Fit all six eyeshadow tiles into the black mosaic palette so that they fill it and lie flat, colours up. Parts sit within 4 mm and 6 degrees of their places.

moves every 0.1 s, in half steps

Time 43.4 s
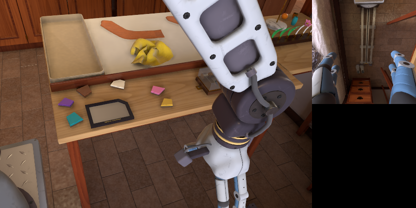C543 R535612315500600500460500592126t518426647i518574647m482574647r482426647e469483302

hold
R501500504500504500500t500504500i500496500m500496500r500504500
R500500513500512500500t500507500i500493500m500493500r500507500
R497504535501530498500t500510500i500490500m500490500r500510500
R494508561501554496500t500510500i500490500m500490500r500510500
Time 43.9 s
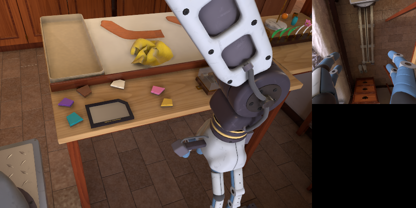C543 R535613318501600500469500595117t518433647i518566647m482566647r482434647e469483303

R491514583500572494500t500509500i500490500m500490500r500510500
R490518594501582492500t500507500i500490500m500490500r500510500
R487524597501584492500t500505500i500489500m500489500r500511500
R485530596500584494500t500505500i500489500m500489500r500511500
R483534595497584495500t500506500i500489500m500489500r500511500
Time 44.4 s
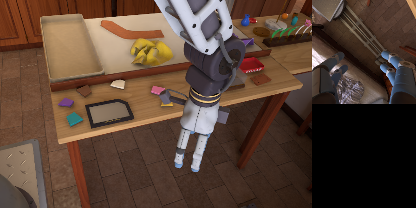C543 R531619344506600496543501590087t518446647i518549647m482549647r482451647e471486314

R482538599497586495500t500507500i500489500m500489500r500511500
R478540602496586494500t500508500i500490500m500490500r500510500
R476542608496590494500t500509500i500496500m500496500r500504500
R475544614496592494500t500509500i500497500m500497500r500503500
R475544620495594496500t500499500
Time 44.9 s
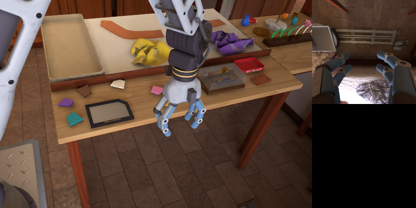C543 R525629371505599487594500533064t518458647i518539647m482539647r482461647e477494334

R476544623494596498500t500503499i500488498m500488498r500512498
R475546626494596500500t500501500i500499500m500499500r500501500
R474546628493594502500t500505500i500501500m500501500r500499500
R475546631493594502500t500504500
R480548630495594503500
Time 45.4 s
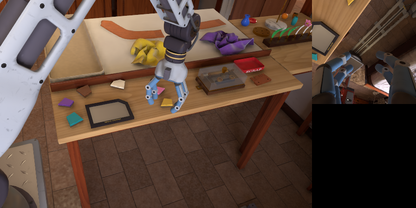C543 R519640400492598481592500460059t518461647i518537647m482537647r482463647e482513358

R481562633494594504500
R482574635496594505500
R483574638498596506500
R486562637500596506500
R490548636500594506500
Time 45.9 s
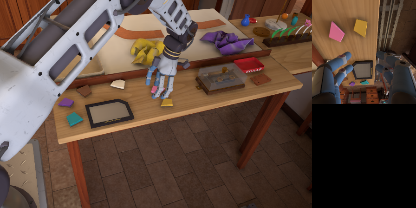C543 R513656435475597491532500405058t518462647i518537647m482537647r482463647e487541376

R492536630500590506500
R495522610502576507500
R500516582503560505500
R501510549504536501500
R501508522
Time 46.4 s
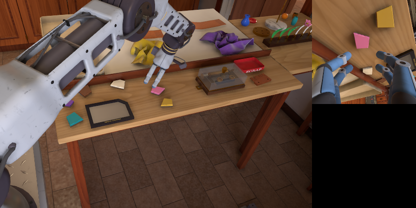C543 R511663461471595508472500404058t518462647i518537647m482537647r482463647e487559383

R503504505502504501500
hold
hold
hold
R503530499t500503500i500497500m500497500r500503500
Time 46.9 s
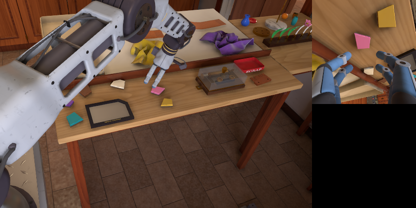C543 R512664461470595509471500404058t518462647i518537647m482537647r482463647e487560384

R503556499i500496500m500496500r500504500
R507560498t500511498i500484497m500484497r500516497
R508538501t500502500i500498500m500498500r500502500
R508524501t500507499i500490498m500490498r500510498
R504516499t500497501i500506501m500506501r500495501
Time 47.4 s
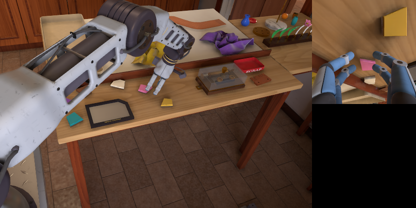C543 R513674461470595509472500404043t518469646i518529646m482529646r482471646e489569385

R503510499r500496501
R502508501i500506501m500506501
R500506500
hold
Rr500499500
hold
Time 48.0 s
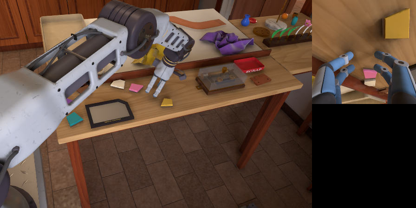C543 R514676461470595509472500404049t518467647i518533646m482533646r482467647e489571385

hold
R500488500t500496500i500504500m500504500r500497500
R499476502t500495500i500505500m500505500r500495500
R496462501
R485460501
R461470502500498500500r500499500
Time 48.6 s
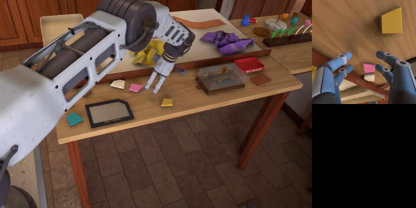C543 R512670461470595509471500404058t518463647i518537646m482537646r482463647e488565384

R437490504500496500500
R420504505500496500500
R414510505500496500500
R425514504500496500500
R444514504
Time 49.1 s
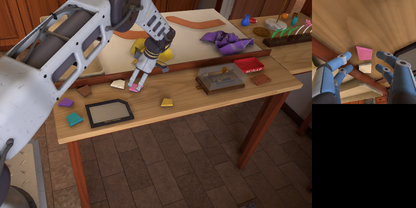C543 R495670462470595508474500403058t518462647i518537646m482537646r482463647e478556387

R470510503
R487508500
R498506499
hold
hold
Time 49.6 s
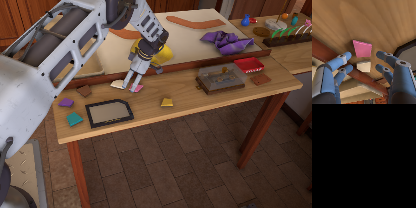C543 R490672462470595508475500403058t518462647i518537646m482537646r482463647e476556388

hold
R502512501500498500500t500503500i500497500m500497500r500504500
R501522503t500507500i500493500m500493500r500507500
R501522503499498502500t500510500i500490500m500490500r500510500
R499512502t500511500i500488500m500488500r500511500
R500508500t500505500i500496500m500496500r500504500
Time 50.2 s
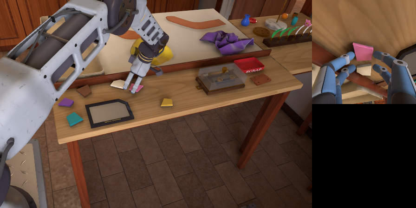C543 R490676462469595507476500403040t518472647i518529646m482528646r482472647e477560389

Rt500504499i500494499m500494499r500506499
Rt500506498i500490497m500492498r500509497
hold
Rt500508498i500488497m500493498r500508498
hold
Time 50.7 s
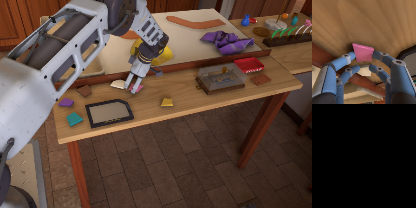C543 R490676463469595507476500403037t518473646i518527646m482519644r482482644e477560389

R500498500i500489498
R500488500
R501474498
R498460493500494500500
R491456484500484500500
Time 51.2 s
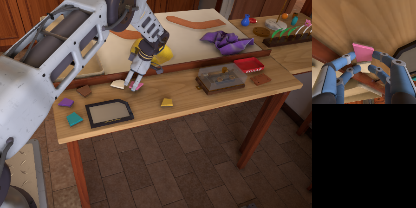C543 R490672462469595507478500403037t518474646i518527646m482517644r482485644e477556388

R478468465500460500500
R465488446500436500500
R458500431500420500500
R454500423501412498500
R455500420498410499500
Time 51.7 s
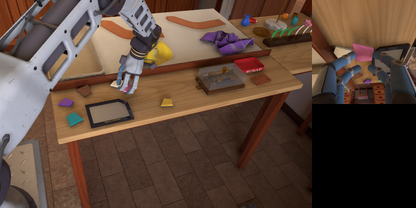C543 R481668448470595491532501405037t518474646i518527647m482517644r482485644e472547387

R456500422498408499500
R458500423500408500500
R458498423500408500500
R460500423498408499500
R461500428498408499500
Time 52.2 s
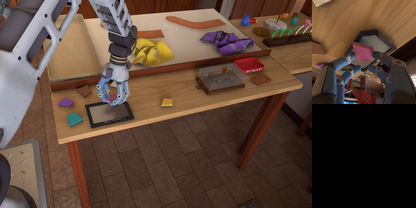C543 R471668427487595472591500459037t518474646i518527647m482517644r482485644e461536385

R462500430500410500500
R463500433500414500500
R470506444500428500500
R477510461500446500500
R488510479500470500500
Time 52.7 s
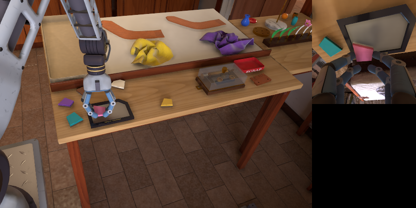C543 R464669412508595470597500525037t518474646i518527647m482517644r482485644e450527383

R494506492498488499500
R500506500
hold
hold
hold
R499500502502500501500
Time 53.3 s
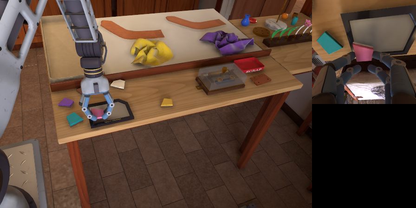C543 R463670411510595470595500531037t518474646i518527647m482517644r482485644e449528384

R499502504
R498506506502498501500
R499510504
R498510499
R499510497
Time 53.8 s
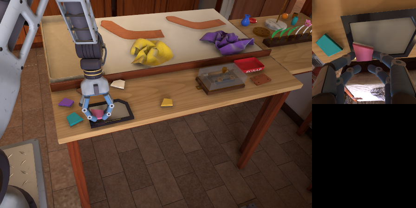C543 R463672411510595471595500531037t518474646i518527647m482517644r482485644e449529384

R499510497
R501508498
R500504500
hold
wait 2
R500502500t500504499i500494499
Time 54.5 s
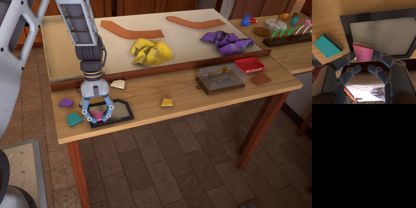C543 R463673411510595471595500531037t518474646i518527647m482517644r482485644e449530385

Rt500499500i500499500
Ri500501500m500501500r500499500
hold
Rt500499500i500501500m500502500r500498500
Ri500501500m500502500r500498500
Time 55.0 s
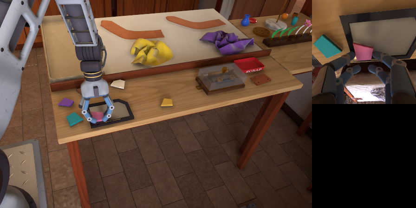C543 R463673411510595471595500531041t518472647i518529647m482518644r482483644e449530385

Rt500497500i500504500m500504500r500496500
Ri500503500m500509502r500491502
Rt500499500i500501500m500510502r500489502
Ri500499500r500491502
R500494500t500497500i500502500m500508501r500491501
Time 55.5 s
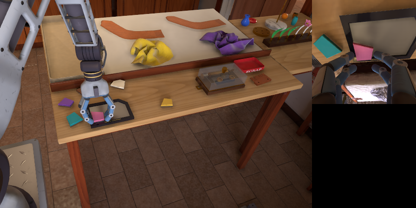C543 R463673411510595471595500531045t518469647i518531647m482528646r482472646e449530385

R500484500t500494500i500506500m500509501r500490501
R499476504500498500500t500491500i500509500m500510501r500489501
R494474513500496500500i500507500r500492500
R481482538500490500500
R468492563500482500500t500499500m500502500
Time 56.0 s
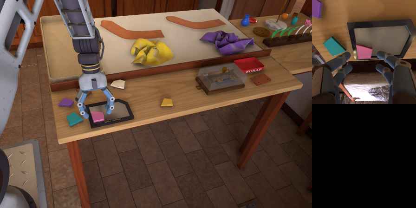C543 R460668416511595472593500536062t518460647i518539647m482538647r482461646e447527384

R459498585498474499500
R452500598498470499500
R451504604500468500500
R452510600500470500500
R459514583500476500500
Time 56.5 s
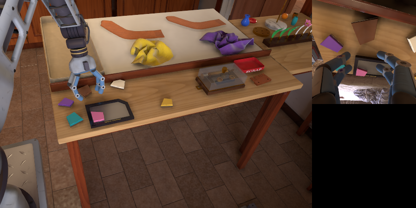C543 R448669441518595474581500559062t518460647i518539647m482539647r482460646e436539391

R468514563502482501500
R484512537502488501500
R492508516
R499506504
hold
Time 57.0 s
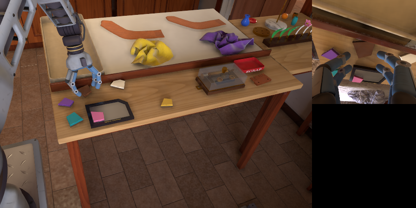C543 R445672448520595476577500564062t518460647i518539647m482539647r482460646e433546394

hold
hold
R504512499t500501500i500499500m500499500r500501500
R504522499t500505500i500495500m500495500r500505500
R504522499t500508500i500492500m500492500r500508500
R500512500t500511500i500489500m500489500r500511500
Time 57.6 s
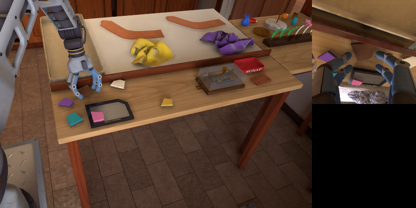C543 R446675447520595476577500564057t518463647i518537647m482537647r482463646e433549395

R500506500t500511500i500488500m500488500r500512500
Rt500502499i500496499m500496499r500503499
Rt500505499i500492498m500493498r500507499
Rt500506498i500489497m500492497r500507498
Ri500491497m500493498
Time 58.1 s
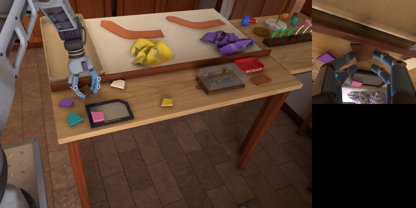C543 R446676447520595476577500564041t518471646i518529646m482523645r482476645e433549395

Rt500509499i500489498m500494499r500506499
Rt500509498
R500488500
R502474501500498500500
R506458496500494500500
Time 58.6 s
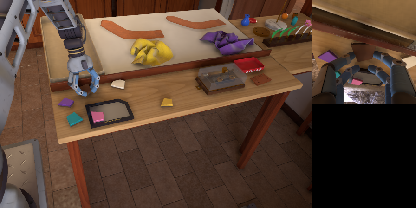C543 R446673447520595477576500565040t518472646i518529647m482517644r482482644e433547394

R518456485500484500500
R539468465500464500500
R565488446500442500500
R580498430500426500500
R587500424500418500500
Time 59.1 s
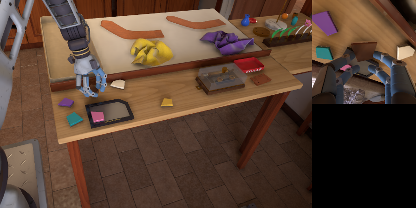C543 R458667438527595486547500588040t518473646i518529647m482517644r482482644e438533388

R589498422500416500500
R585500427498420499500
R569504439498434499500
R547510455500450500500
R525510475500472500500
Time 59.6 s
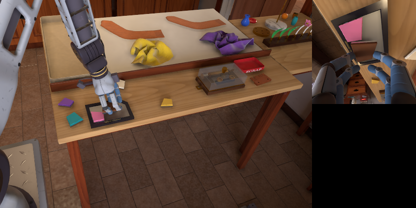C543 R477668422530595504486500599040t518473646i518529647m482517644r482482644e450522380

R509508491
R503506499
R502502501501500498500
hold
R500500500500500500500
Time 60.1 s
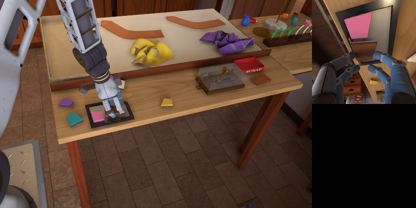C543 R478669420530595506481500598040t518473646i518529647m482517644r482482644e451523380

hold
R500500500
hold
R498502499
R498504499499500502500
R499508497
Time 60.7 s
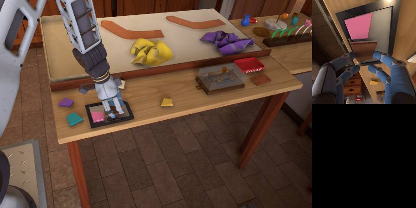C543 R478670420530595505481500598040t518473646i518529647m482517644r482482644e451523380

R500510500
R498510499
R496510499
R496508499
R498508499
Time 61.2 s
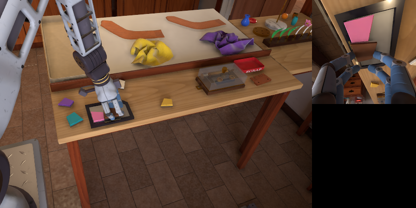C543 R477672420529595505481500598040t518473646i518529647m482517644r482482644e452525381

hold
hold
hold
R500502500500498500500t500504499i500492498
Rt500501500i500499500
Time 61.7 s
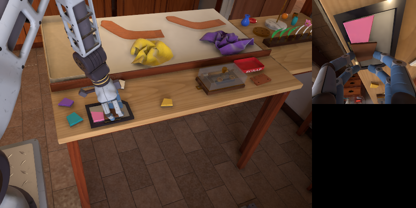C543 R477673420529595506480500598040t518472646i518529647m482517644r482482644e452525382

Rt500499500i500501500m500501500r500499500
hold
Rt500499500i500501500m500502500r500498500
Rt500499500i500501500m500503500r500497500
Rt500495500i500505500m500512502r500489502
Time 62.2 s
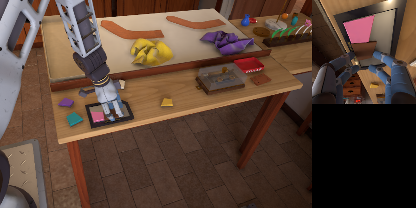C543 R477673420529595506480500598043t518471647i518531647m482519644r482480644e452525382

Rt500496500i500503500m500512502r500489502
R500502500t500498500m500510502r500490502
R500500500i500499500m500505501
R500492500t500498500i500501500m500505501r500495500
R500484500t500498500m500504500
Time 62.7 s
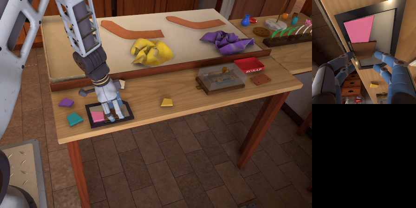C543 R477673420529595506480500598050t518467647i518533647m482531647r482468647e452525381

R493476502
R482474504500504500500
R449480513500514500500
R419494521500522500500
R391500531500530500500
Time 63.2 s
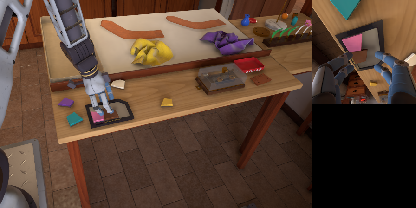C543 R465668423530595503491500600052t518466647i518534647m482534646r482465646e444522381

R377502535500534500500
R370506537500534500500
R375510534500532500500
R396514526500528500500
R423512521500520500500
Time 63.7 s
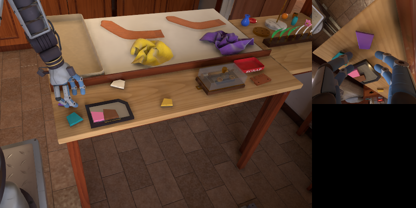C543 R436670431530595494519500598052t518466647i518534647m482534646r482465646e424529385

R458512511500512500500
R484508505
hold
R500502500
hold
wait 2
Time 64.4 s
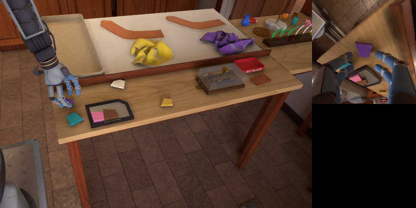C543 R432672432530595493522500598052t518466647i518534647m482534646r482465646e420532386

R501512503t500503500i500496500m500497500r500503500
R501522503t500507500i500493500m500493500r500507500
R500522500t500510500i500490500m500490500r500510500
R500512500t500511500i500488500m500488500r500512500
R500506500i500492500m500492500r500508500
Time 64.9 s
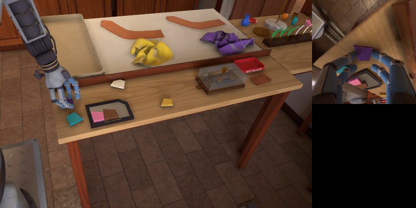C543 R432676432530595493522500598032t518476647i518524647m482524647r482476647e420534388

Rt500503499i500494498m500495499r500505499
Rt500507497i500490496m500493497r500507497
hold
Rt500509498i500488497m500493498r500507498
hold
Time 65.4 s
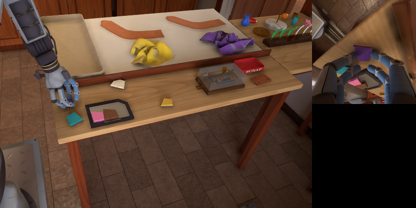C543 R432676432530595493522500598030t518477646i518524646m482515644r482485644e420535388

R500498500
R500488500m500499500
R500476500
R505462497500506500500
R514456496500516500500
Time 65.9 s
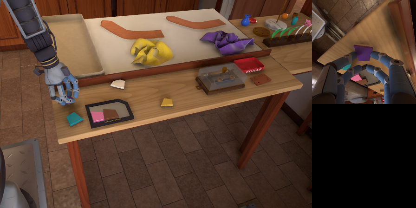C543 R432671432530595493523500597030t518477647i518524647m482513644r482487644e421531386

R530468491500540500500
R547488484500560500500
R561500480500578500500
R566500480500586500500
R566500478498588499500
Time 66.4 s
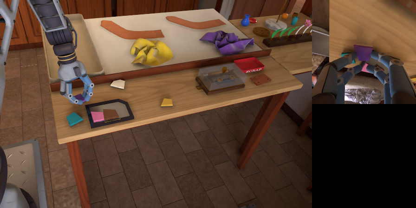C543 R446667427520595477575500566030t518477647i518524647m482513644r482487644e432530386

R566500480498588499500
R565500482500588500500
R565500484500588500500
R564500486500588500500
R564502486500588500500
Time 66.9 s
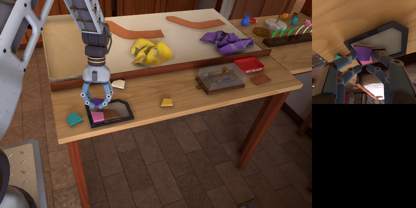C543 R462667422498595469600500493030t518477647i518524647m482513644r482487644e450532386

R565500488500588500500
R564500492500588500500
R566500492500588500500
R563500494500584500500
R552504494500570500500
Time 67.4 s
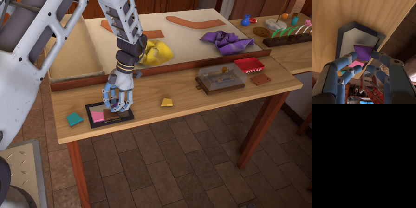C543 R478668421477595479567500426030t518477647i518524647m482513644r482487644e468532381

R539510498500552500500
R522510499500528500500
R509508499500510500500
hold
R500504500
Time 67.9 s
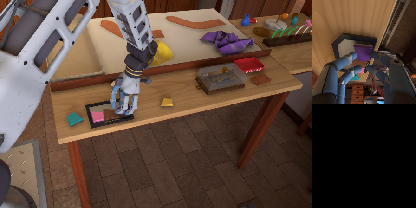C543 R481669420473595484552500415030t518477647i518524647m482513644r482487644e474534379

R500502500500500500500
hold
hold
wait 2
R499502502501502498500
R497504501
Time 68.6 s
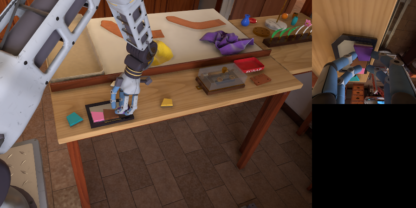C543 R481670420474595484551500414030t518477647i518524647m482513644r482487644e474534380

R497506501
R498508499500502500500
R497510501
R496510501500500500500
R498510499
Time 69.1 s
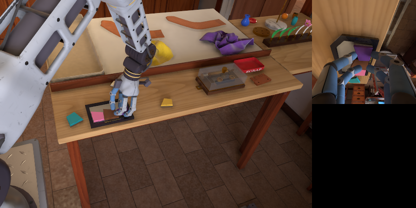C543 R480672421474595484551500414030t518477647i518524647m482513644r482487644e474535380

R501508498
hold
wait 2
R500502500t500505498i500494498
R501502498500502500500t500501500i500499500
Rt500499500i500501500m500501500r500499500
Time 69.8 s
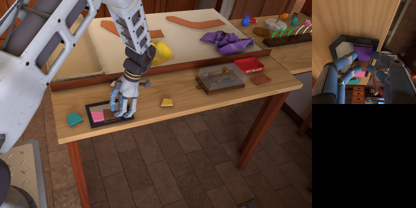C543 R481673420474595484551500414031t518476647i518524647m482513644r482487644e474536381

R500500500
Rt500499500i500501500m500502500r500498500
Rt500499500i500501500m500502500r500498500
Rt500496500i500504500m500505500r500496500
Rt500497500i500503500m500508502r500492502
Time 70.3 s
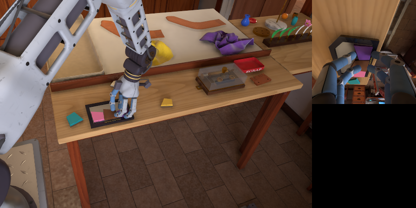C543 R481673420474595484550500414036t518474647i518526647m482516644r482484644e474536381

Rt500499500i500501500m500509502r500491502
Rm500507502r500492502
R500494500t500498500i500502500m500508502r500491502
R502486501t500494500i500506500m500510501r500490501
R506478502500502500500t500492500i500508500m500510501r500490501
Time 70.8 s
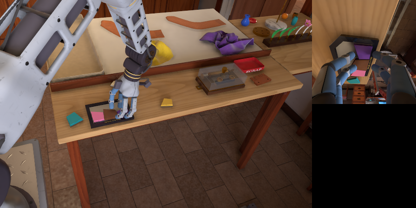C543 R481672420474595484550500414043t518470647i518529647m482528647r482471647e474535380

R516474508500504500500r500493500
R544480521500514500500m500504500
R575492535500524500500
R602500549500534500500
R616502556500538500500m500501500
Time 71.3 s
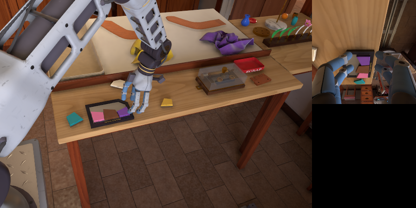C543 R495668427472595489536500407054t518464647i518535647m482535647r482465647e481538379

R624506558500540500500
R620512557502538501500
R600514548502532501500
R575514535500524500500
R544510521501514498500
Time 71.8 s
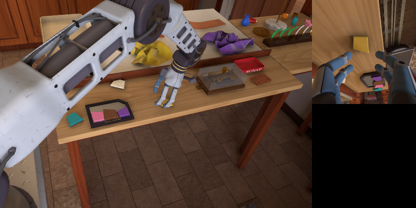C543 R521671440469595498507500400055t518464647i518535647m482536647r482465647e494558378

R520508509
R503504503
R499504502500500500500
hold
hold
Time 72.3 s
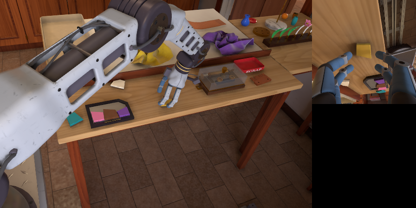C543 R524672442469595499504500400055t518464647i518535647m482536647r482465647e496561378

hold
R498512499t500504500i500496500m500497500r500503500
R498520499t500507500i500493500m500493500r500507500
R497522501t500510500i500490500m500490500r500510500
R499512502t500511500i500489500m500488500r500511500
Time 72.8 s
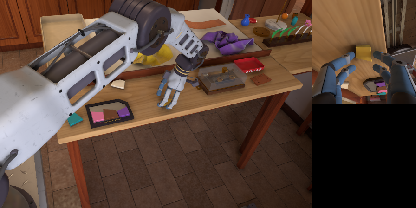C543 R523676442469595499504500400039t518473647i518528647m482528647r482472647e496564379

Rt500506500i500493500m500489500r500511500
R500502500t500501500i500499500m500495500r500505500
Rt500503499i500497499r500501500
Rt500507498i500491497m500496498r500504498
Rt500510497i500487496m500491497r500509497
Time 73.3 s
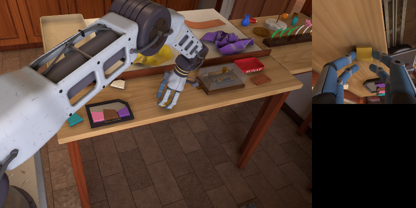C543 R523676442469595499504500400034t518475647i518526647m482519646r482480646e496564379

Rr500508497
R500498500
R500486500
R500472500
R492458497500494500500
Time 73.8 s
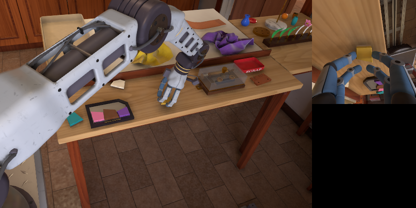C543 R523672442469595499505500400033t518476647i518526647m482513644r482487643e495562379

R481456494500482500500
R456470487500458500500
R431488479500434500500
R410498474500416500500
R402498471500408500500
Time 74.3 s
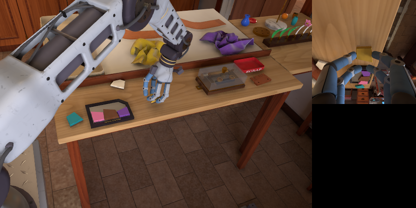C543 R508667437474595484553500415033t518476647i518526647m482513644r482487643e487551381

R400500471500406500500
R402500471500404500500
R403500474500404500500
R405500477500404500500
R406500479500404500500
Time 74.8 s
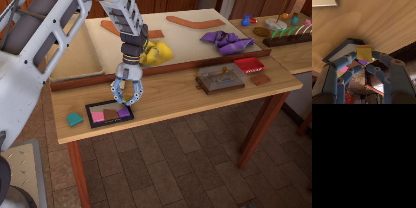C543 R484667429495595470599500484033t518476647i518526647m482513644r482487643e467540386

R411500483502408501500
R427506486500424500500
R447510489500444500500
R470510494500470500500
R488506498
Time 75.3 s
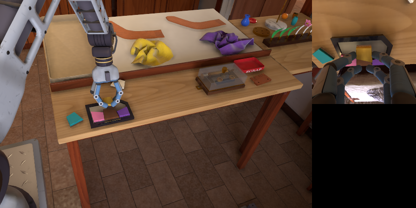C543 R470669426510596472594500534033t518476647i518526647m482513644r482487643e452534387

R497506501499498502500
hold
hold
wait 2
R499502502
R499506502499500497500
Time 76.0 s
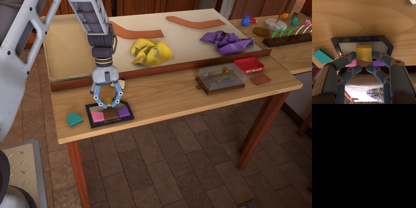C543 R470670427509596472594501535033t518476647i518526647m482513644r482487643e452535387

R500510500
R501512498
R501512498
R501512498
R501510498
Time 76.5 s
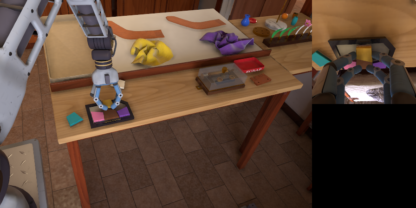C543 R470672426510595471594500535033t518476647i518526647m482513644r482487643e452537388

R501508498
R499504497
hold
R498500499
hold
hold
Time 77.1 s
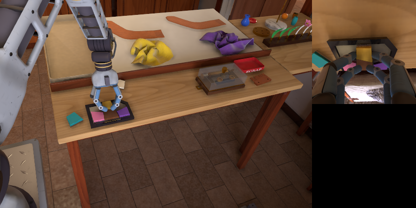C543 R469674426510595471594500535033t518476647i518526647m482513644r482487643e452538389

R500502500t500508498i500489497
Rt500504499i500495499
Rt500499500i500501500
Rm500501500r500499500
Rt500499500
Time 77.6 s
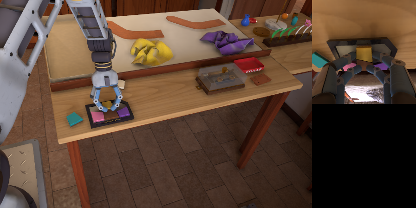C543 R469674426510595471594500535037t518474647i518527647m482513644r482486643e452538389

Rt500499500i500501500m500502500r500498500
Rt500498500i500502500m500503500r500497500
Rt500495500i500505500m500507501r500493501
Rt500497500i500503500m500512502r500490502
Rt500499499i500501499m500511502r500490502
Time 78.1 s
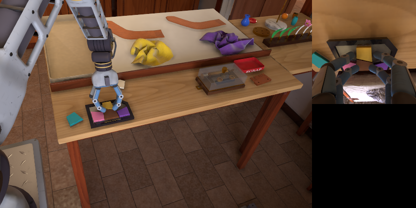C543 R469674426510595471594500535044t518470647i518531647m482522645r482478645e452538389

Rt500501500i500498500m500508502r500493502
R500494500t500498500i500502500m500508501r500492501
R500484500t500494500i500506500m500509500r500490501
R503474505502500501500t500491500i500510500m500511500r500488501
R504472514504500501500t500491500i500509500m500510500r500490500
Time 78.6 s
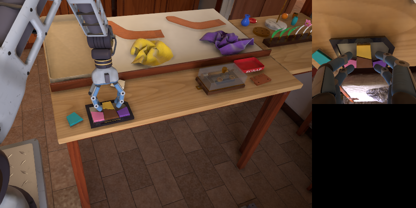C543 R470670427510595472594500535056t518464647i518537647m482535646r482464647e452536388

R508480539509498503500m500507500r500493500
R511492567515498505500
R516502592518498508500i500501500
R520504606522498510500
R520510610525498508500
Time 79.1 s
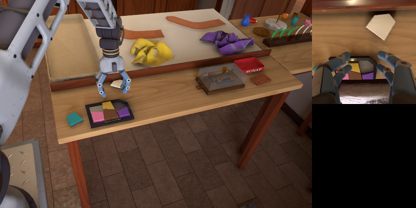C543 R473669447505599486593501536064t518460647i518540647m482540646r482460647e454540389

R520516606525498508500
R516518590521498507500
R513516568517500506500
R506512540
R503510516504500501500
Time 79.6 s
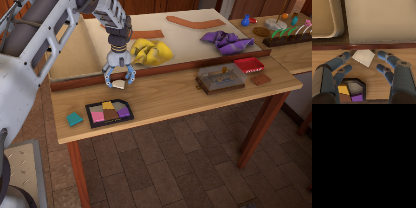C543 R476673465500600500593500537064t518460647i518540647m482540646r482460647e458551393

R501506504
hold
hold
hold
R501504498
R501508498
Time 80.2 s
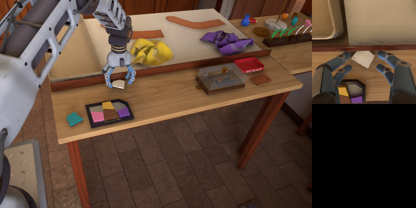C543 R476674466500600500593500537064t518460647i518540647m482540646r482460647e458552393

R501512498
R501514498
R501512498
R500508500
R500504500
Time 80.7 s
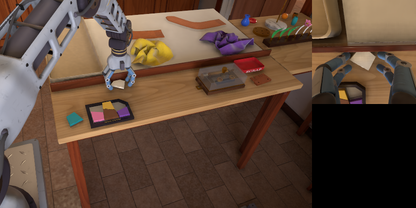C543 R476677465500600500593500537064t518460647i518540647m482540646r482460647e458554394

hold
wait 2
Rt500504500i500497500m500497500r500504500
Rt500505500i500495500m500495500r500505500
Rt500505500r500505500
Rt500505500i500495500m500495500r500505500
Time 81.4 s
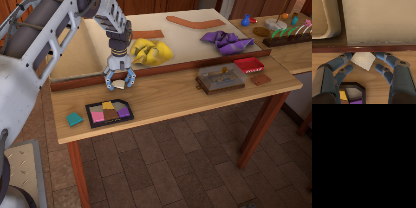C543 R476677465500600500593500537056t518464647i518537647m482536646r482464647e458554394

Rt500504500i500495500m500495500r500505500
Rt500504499i500494499m500495499r500506499
Rt500508498i500489498m500489498r500511498
Rt500508498i500489498m500489498r500511498
Rt500506499i500492499m500492499r500507499
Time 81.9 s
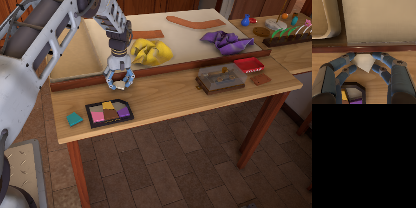C543 R476677465500600500593500537041t518471646i518528646m482528645r482473645e458554394

Rt500504500i500497500m500496500
R501500498t500502501i500500501m500499501r500499501
R502502494i500501501m500500501r500498501
R504502489t500501500i500502500m500501500r500497501
R506502481
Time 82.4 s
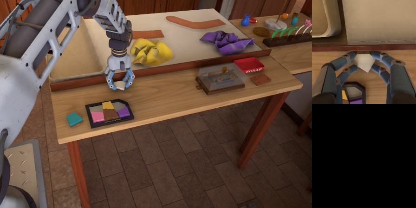C543 R476677465500600500593500537037t519473647i518526646m482527646r482475646e458553393

R510502476t500500499m500501500
R511502474i500501500
R510502478t500499500r500499500
R506500481
R504500487r500498500
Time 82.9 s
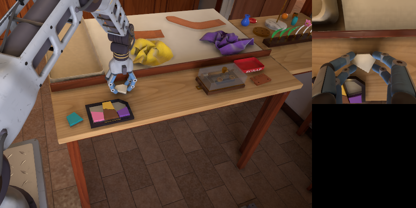C543 R479677459500600500593500537040t519472646i518528646m482528646r482473646e460549392

R503500491m500501500
Rr500499500
hold
Rt500498500i500503500m500502500r500498500
hold
hold
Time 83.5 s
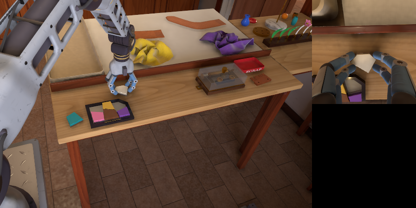C543 R479677457500600500593500537043t519470646i518530646m482530646r482470646e461549391

R500490500t500496500i500503500m500504500r500496500
R500478500t500493500i500506500m500507500r500493500
R500466500
R500462500
R500466500
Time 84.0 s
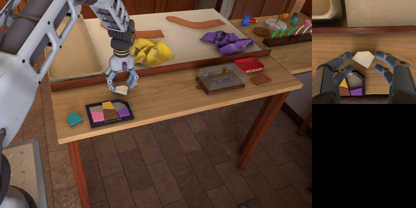C543 R479671457500600500593500537056t519463646i518536646m482536646r482464646e460544390

R500476500
R500488500
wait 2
Ri500501501
Rt500495502i500506502m500505502r500495502
Rt500486503i500518503m500517503r500483503
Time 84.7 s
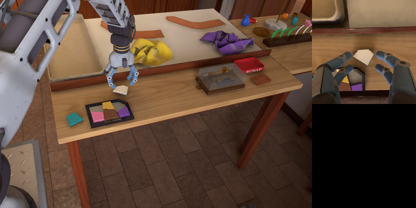C543 R479668457500600500593500537060t519462647i518538647m482538647r482462647e460542389

Rt500471502i500526502m500525502r500475502
Rt500469499i500527499m500531498r500473499
Rt500479497i500522497r500478497
Rt500491498
Rt500496499
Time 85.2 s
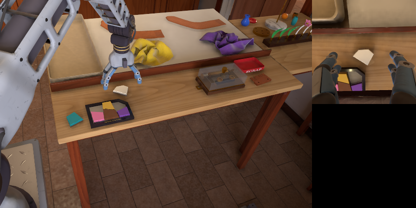C543 R479668457500600500593500537126t519428647i518570647m482571647r482430647e460542389

Rm500502500
Rt500499500r500499500
R500502500500498500500t500509500i500496500m500495500r500504500
R501504498t500513500i500493500m500491500r500508500
R503508499498492499500i500490500m500489500r500511500
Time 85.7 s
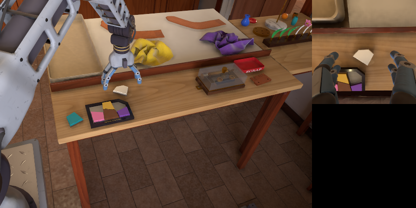C543 R479668457500600500593500538125t519430647i518571647m482571647r482429647e460542389

R504510499496486499500t500508500i500490500m500490500r500510500
R507510498495480496500t500506500i500489500m500490500r500510500
R507504498495476496500t500505500i500489500m500489500r500511500
R507500498493474496500t500505500i500489500m500489500r500511500
R507498498493474496500t500505500i500489500m500488500r500512500
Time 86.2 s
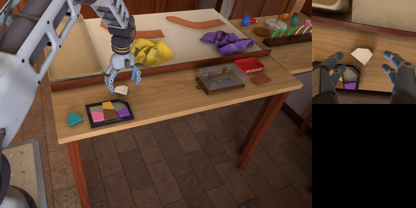C543 R481670457503600496584500553093t519444647i518553647m482553647r482447647e460545390

R507498498493474496500t500507499i500489497m500488496r500511496
R507498498493474496500t500507500i500488493m500488492r500512492
R505500497494474494500t500508499i500491492m500495495r500505495
R504498499496474494500t500508497m500496494r500504494
R504498499496474494500t500509493i500498496m500498496r500502496
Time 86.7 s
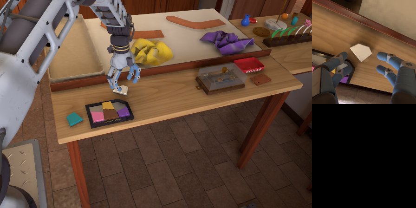C543 R482669456509599492570500572066t519455646i518537639m482539640r482461640e459546391

R507498498496474494500t500508492i500500499m500499498r500502498
R505500497496474494500t500504500i500494498m500495499r500505499
R507498498496474494500t500499500i500500499m500500499r500500499
R504500499494476494500t500501497i500501500m500501500r500499500
R504504499496476492500t500503498i500498499m500497499r500503499
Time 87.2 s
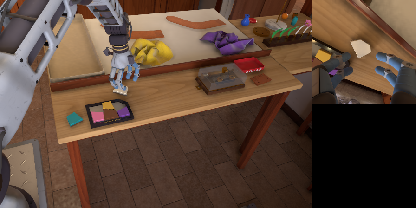C543 R484669456515598491553500585057t519462641i518535637m482535637r482465637e457546391

R504512499496474492500t500501498i500501500m500501500r500499500
R504520499496474492500t500500498m500501499r500499499
R502524501498478493500i500502500
R503518499497482495500
R503512499499488497500
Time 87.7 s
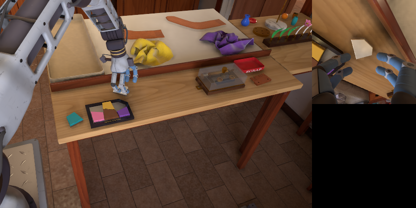C543 R485673456524597492533500594056t519463637i518536637m482536636r482464636e455548392

R502510501
R500506500
R500504500
hold
hold
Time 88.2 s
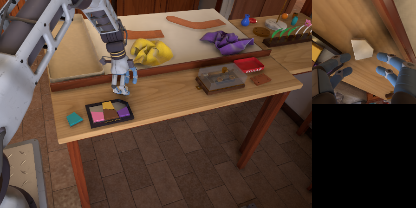C543 R485675456524597492531500595056t519463636i518536637m482537636r482463636e455549393

hold
R501510498t500504495i500497495m500496495r500504495
R503518499501500498500t500507494i500493494m500493494r500507494
R503518499t500510495i500490495m500490495r500510495
R500510500t500509498i500489498m500489498r500510498
Ri500490500m500489500r500511500
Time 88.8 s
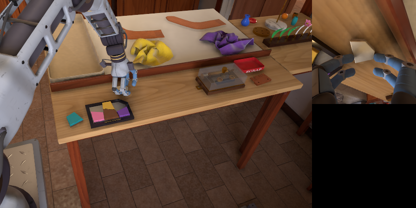C543 R486678455525597492531499595039t519473631i518528631m482527631r482473631e455551393

R500504500t500495503i500499499m500495500r500505500
Rt500493503m500496500r500505500
Rt500497500i500495497m500498498r500501498
R500500500t500503497i500491497m500494497r500505497
Rt500507496i500489497m500493497r500507497
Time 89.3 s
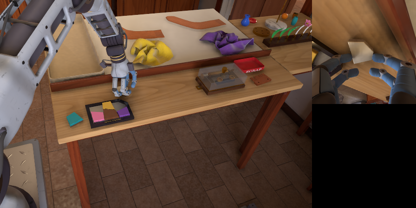C543 R486678455525597492531499595040t519468633i518525630m482519629r482480629e455551393

R500498500r500506498
R500488500t500504498i500493498m500499500r500501500
R501474498500502500500
R498460493500508500500
R498456480498518499500
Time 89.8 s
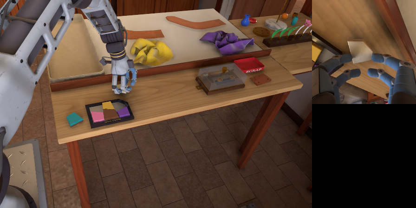C543 R486674455525597492533499594040t519468632i518524631m482515628r482484628e455548392

R495470452497540501500
R496486425499564502500
R492498404499580502500
R489500401500586500500i500492497m500499500r500501500
R490506417500574500500t500506498i500491496m500498499r500502499
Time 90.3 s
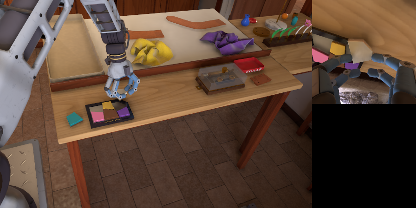C543 R484670436516597480578500563040t519468632i518524631m482515628r482484628e458538387

R494510437499556502500r500503499
R495512465497532501500m500498499
R496508486
Ri500490495
R500502500
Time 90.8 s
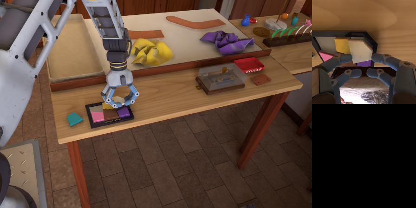C543 R482672427510597476592500540040t519468632i518524630m482513627r482487627e460536386

hold
hold
hold
R502500501501500503500
R504500501503498505500
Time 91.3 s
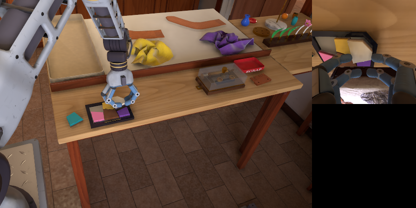C543 R483672427509597477591501540039t519467632i518523630m482513627r482487627e460536386

R508502503504496506500
R508504503504496506500
R506506502503496505500
R502508501
R499510497
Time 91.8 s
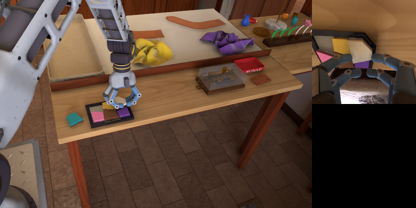C543 R484673427506598479590504543039t519467632i518523630m482513627r482487627e462537386

R499510496
R497510495
R499510496
R499510497
R500508500
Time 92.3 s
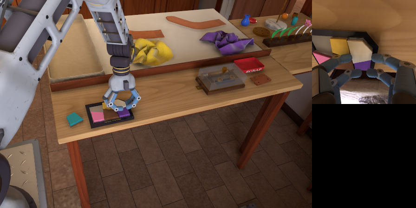C543 R484676426506598479590504543039t519467632i518523630m482513627r482487627e463538386

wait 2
Rt500505499i500492497
Rt500502500i500497499
Rt500500501i500501500
Rt500499501m500501500r500499500
Rt500498502i500501500m500502500r500498500
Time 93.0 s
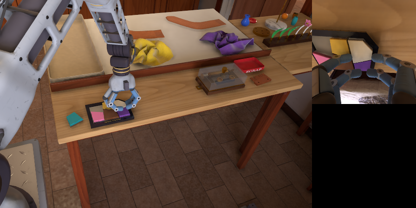C543 R484676427506598479590504543040t519468632i518524630m482513627r482487627e463538386

Rt500498503i500502500
Rt500496505i500503500m500503500r500497500
Rt500494507i500504500m500504500r500496500
hold
Rt500493504
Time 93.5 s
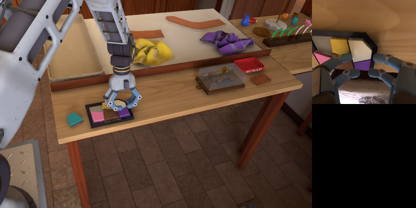C543 R484675427505598479590504543044t519467636i518527630m482517627r482483627e463538386

Rt500496501
Rt500494501
Rt500496499
Rt500493501
Rt500494500
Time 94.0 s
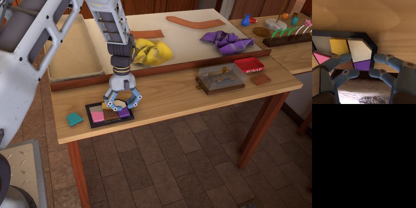C543 R484676427505598479590504543047t519465634i518528630m482518627r482481627e463538386

hold
Rt500495501
Rt500496501
Rt501495501
Rt500497501
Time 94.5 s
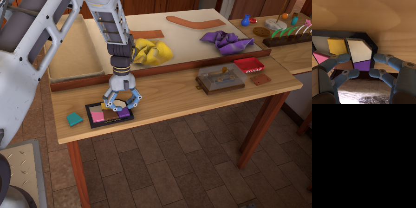C543 R484676427505598479590504543050t519462634i518528630m482518627r482481627e463538386

Rt500496501
Rt500497501
Rt500496502
Rt500498501
Rt500496502
Rt500498501
Rt500497502
Rt500498501
Rt500497502
Rt500498501
Rt500496502
Rt500498501
Rt500496502
Rt500498501
Rt500496502
Rt500498501
Rt500496502
Rt500498501
Rt500496502
Rt500498501
Rt500496502
Rt500498501
Rt500496502
Rt500498501
Rt500496502
Rt500498501
Rt500496502
Rt500498501
Rt500496502
Rt500498501
Rt500496502
Rt500498501
Rt500496502
Rt500498501
Rt500496501
Rt500498501
Rt500496502
Rt500498501
Rt500497502
Rt500498501
Rt500497502
Rt500498501
Rt500497502
Rt500498501
Rt500497502
Rt500498501
Rt500497502
Rt500498501
Rt500497501
Rt500498501
Rt500497502
Rt500498501
Rt500497502
Rt500498501
Rt500497502
Rt500498501
R501502498t500506500i500499500m500509503r500492503
R501498498t500507497m500507503r500493503
R494492498499502496500t500509497i500496499m500503501r500497501
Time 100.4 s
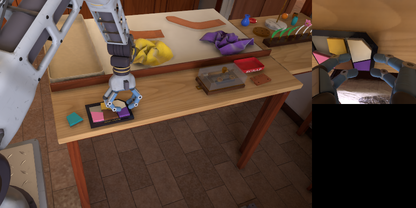C543 R484676427505598479590504543046t519466634i518528630m482524629r482477630e463538386

R486484497500504494500t500507497i500493498m500495499r500504499
R472484495499508489500t500506498i500492497m500493497r500507497
R454490493500516481500t500500499i500502501m500504501r500496501
R440498490499520477500t500501500r500494502
R435502491500522475500
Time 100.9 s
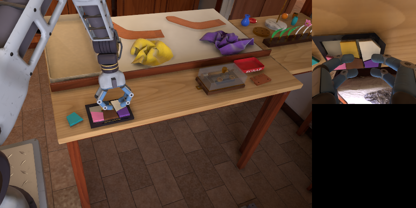C543 R475673425515596478594493534036t519472630i518525630m482524629r482476630e454534386

R448508491499518478500r500497501
R464514494499512485500
R482518496
R492514499501502498500
R498508499
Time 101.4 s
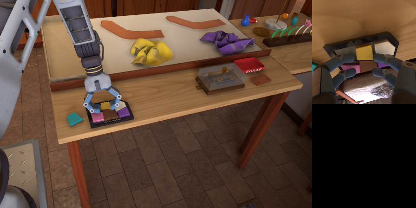C543 R467676424524594476595482525037t519473631i518527630m482527630r482473630e446536389

hold
hold
hold
R504498501
R508498503
R509498503
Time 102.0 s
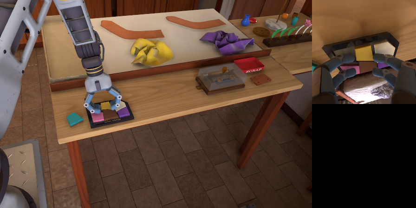C543 R468676424524594476595482525037t519473631i518527630m482527630r482473630e446537389

R510498501
R510498501
R508500503
R506502502
R504500501
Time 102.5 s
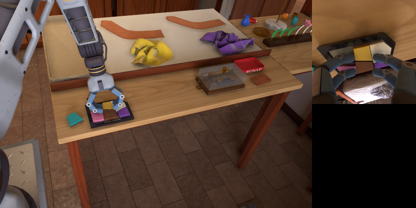C543 R470676424524594476595482525037t519473631i518527630m482527630r482473630e447537389

hold
hold
hold
R500492500t500497500i500503500m500503500r500497500
R500484500t500494502i500506502m500507502r500493502
R494476498500504500500t500492505i500509506m500509506r500491506
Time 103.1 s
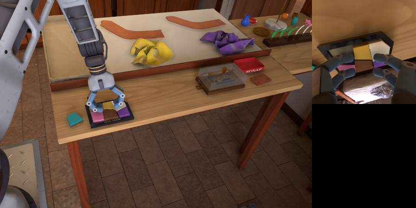C543 R470674424524594476595482525042t519470631i518529631m482529631r482471631e448536388

R485474493499512502500
R463480479500532506500m500504504r500496504
R439492467501552511500
R417500458502570513500
R406502454504580514500
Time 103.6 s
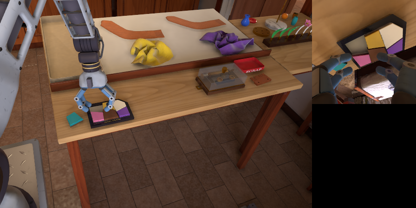C543 R458671418509595471599488491055t519465636i518536636m482536636r482464637e446531386

R404506453506582513500
R407510456508580513500t500499501
R424514462509568511500
R446514473508550507500
R469512485505528504500
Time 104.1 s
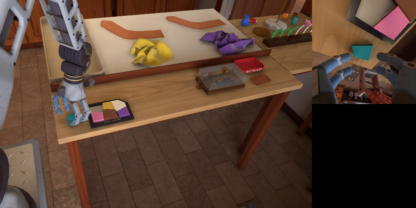C543 R438673409485597479578498437056t519464637i518536636m482536636r482464637e443525383

R487508494501512503500
R497506497
R500502500
hold
hold
hold
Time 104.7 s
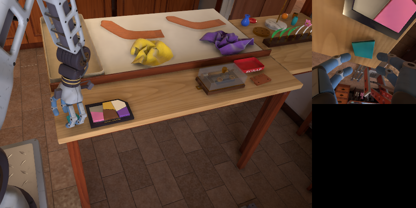C543 R435674407482597482572500431056t519464637i518536636m482536636r482464637e443526383

R500510500t500504494i500496495m500496495r500503495
R500520500t500507494i500493494m500493494r500507494
R500520500t500510495i500490495m500490495r500509495
R500512500t500508498i500490498m500490498r500510498
Ri500490499r500510499
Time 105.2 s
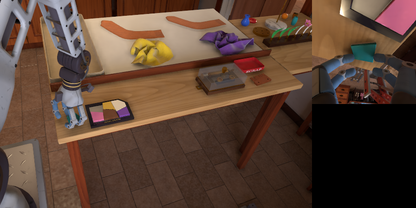C543 R435678407482597481572500431039t519472631i518528631m482525631r482474631e443528385

Rt500493504i500499500m500495500r500506500
Ri500498499
Rt500498501i500496498m500497499r500502499
Rt500505496i500492497m500493497r500506497
Rt500508495i500490496m500492496r500508496
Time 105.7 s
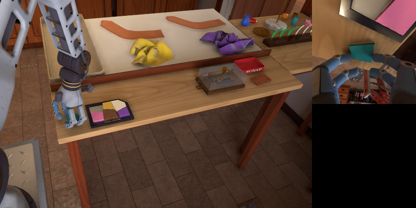C543 R435678407482597482572500431040t519468633i518525630m482519629r482481629e443529385

R500498500
R500488500t500506497i500490497m500496499
R500474500500498500500
R504462501500492500500i500490496r500501500
R511458506500484500500
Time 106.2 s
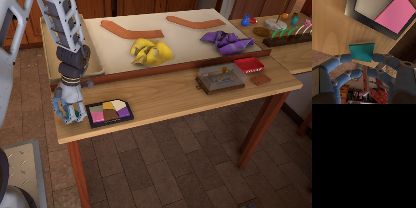C543 R436672408483597481575500434040t519468632i518525631m482513627r482486627e443525383

R527470513500464500500
R544488521500444500500
R558498530498426499500
R563500532498418499500
R564500534499416497500
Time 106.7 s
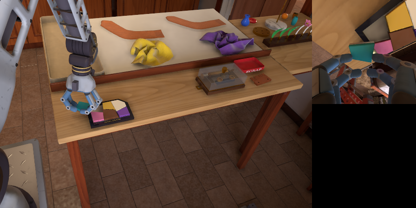C543 R447669413494596474597500477040t519468632i518525631m482513627r482487627e445526383

R562502535501420498500
R551504532501434498500
R539510523500452500500
R521510513500472500500
R508508507
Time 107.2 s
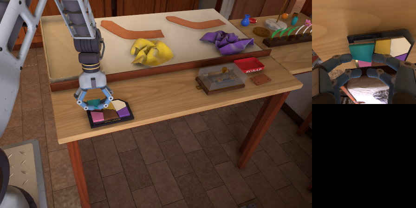C543 R459671420507596475596500528040t519468632i518525631m482513627r482487627e447530386

R500504500501498498500
R500502500i500489495
hold
hold
hold
R500502500
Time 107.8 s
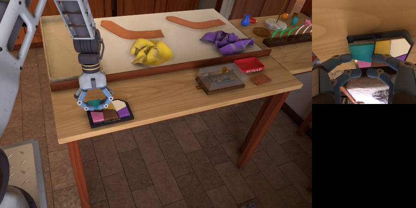C543 R459672420509596475596499529040t519468632i518524630m482513627r482487627e447531386

R502502501499498497500
R504506501
R502508501
R504510499
R505508497
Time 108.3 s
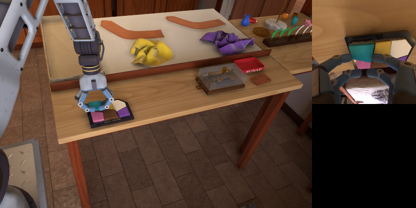C543 R460674420510596474595498530040t519468632i518524630m482513627r482487627e447532387

R507508498
R505508497
R503510499
R500508500
hold
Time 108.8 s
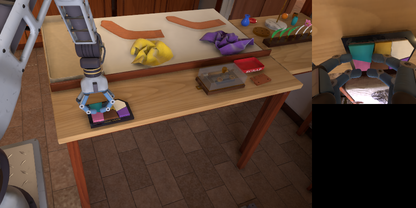C543 R461676420510596475595498530040t519468632i518524630m482513627r482487627e447534387

hold
Rt500505499i500491495
Rt500502499i500496498
Rt500500501i500500501
Ri500501501m500501500r500499500
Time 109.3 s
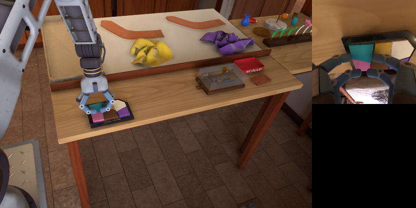C543 R461676420510596475595498530040t519468633i518524630m482513627r482487627e447534387

Ri500502500
Rt500498503i500504500m500504501r500496501
Rt500496505i500505500m500506501r500494501
Rt500496505i500506500m500511502r500489502
Rt500498502i500505500m500513502r500486502
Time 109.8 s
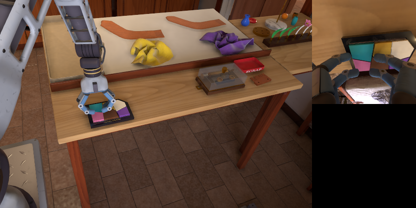C543 R461676420510596475595498530050t519464638i518530630m482521629r482479629e447534387

Rt499500499m500512502r500488502
Rt499501497m500508501
Rt500502497m500505501r500496501
Rt500502497
Rt500502497
Rt500502496
Rt500501499i500501502m500502502r500498502
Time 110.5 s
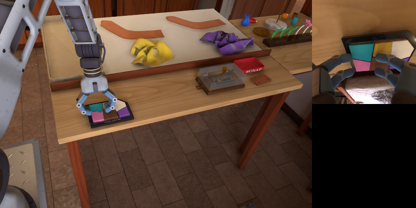C543 R461676420510596475595498530049t518466633i518532630m482532631r482469630e447534387

R500486500t500496505i500505507m500505507r500495507
R501470498t500494509i500508511m500506509r500494509
R500444494t500490513i500506512m500510513r500490513
R497422489t500492510i500508510m500508510r500492510
R494408475
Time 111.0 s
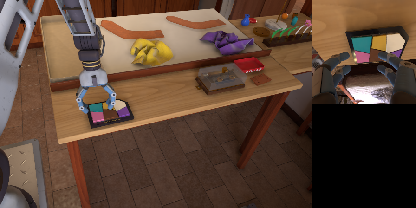C543 R461665419510596475595498530068t519457645i518542644m482544645r482457644e447526383

R491406463t500497502
R489416452t500499500
R487428449t500500499
R490448454
R492464466
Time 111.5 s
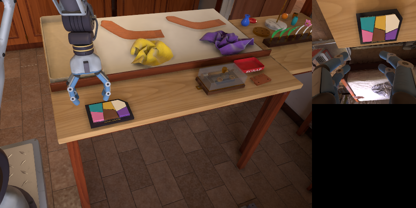C543 R458645408510596475595498530073t519455646i518545647m482545647r482456646e444508368

R496482480
hold
hold
hold
hold
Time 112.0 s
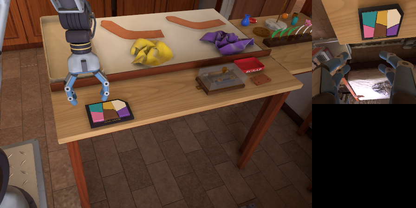C543 R458643405510596475595498530073t519455646i518545647m482545647r482456646e444506366

hold
hold
hold
hold
hold
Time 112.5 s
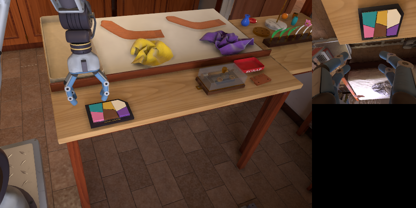C543 R458643405510596475595498530073t519455646i518545647m482545647r482456646e444506366

done
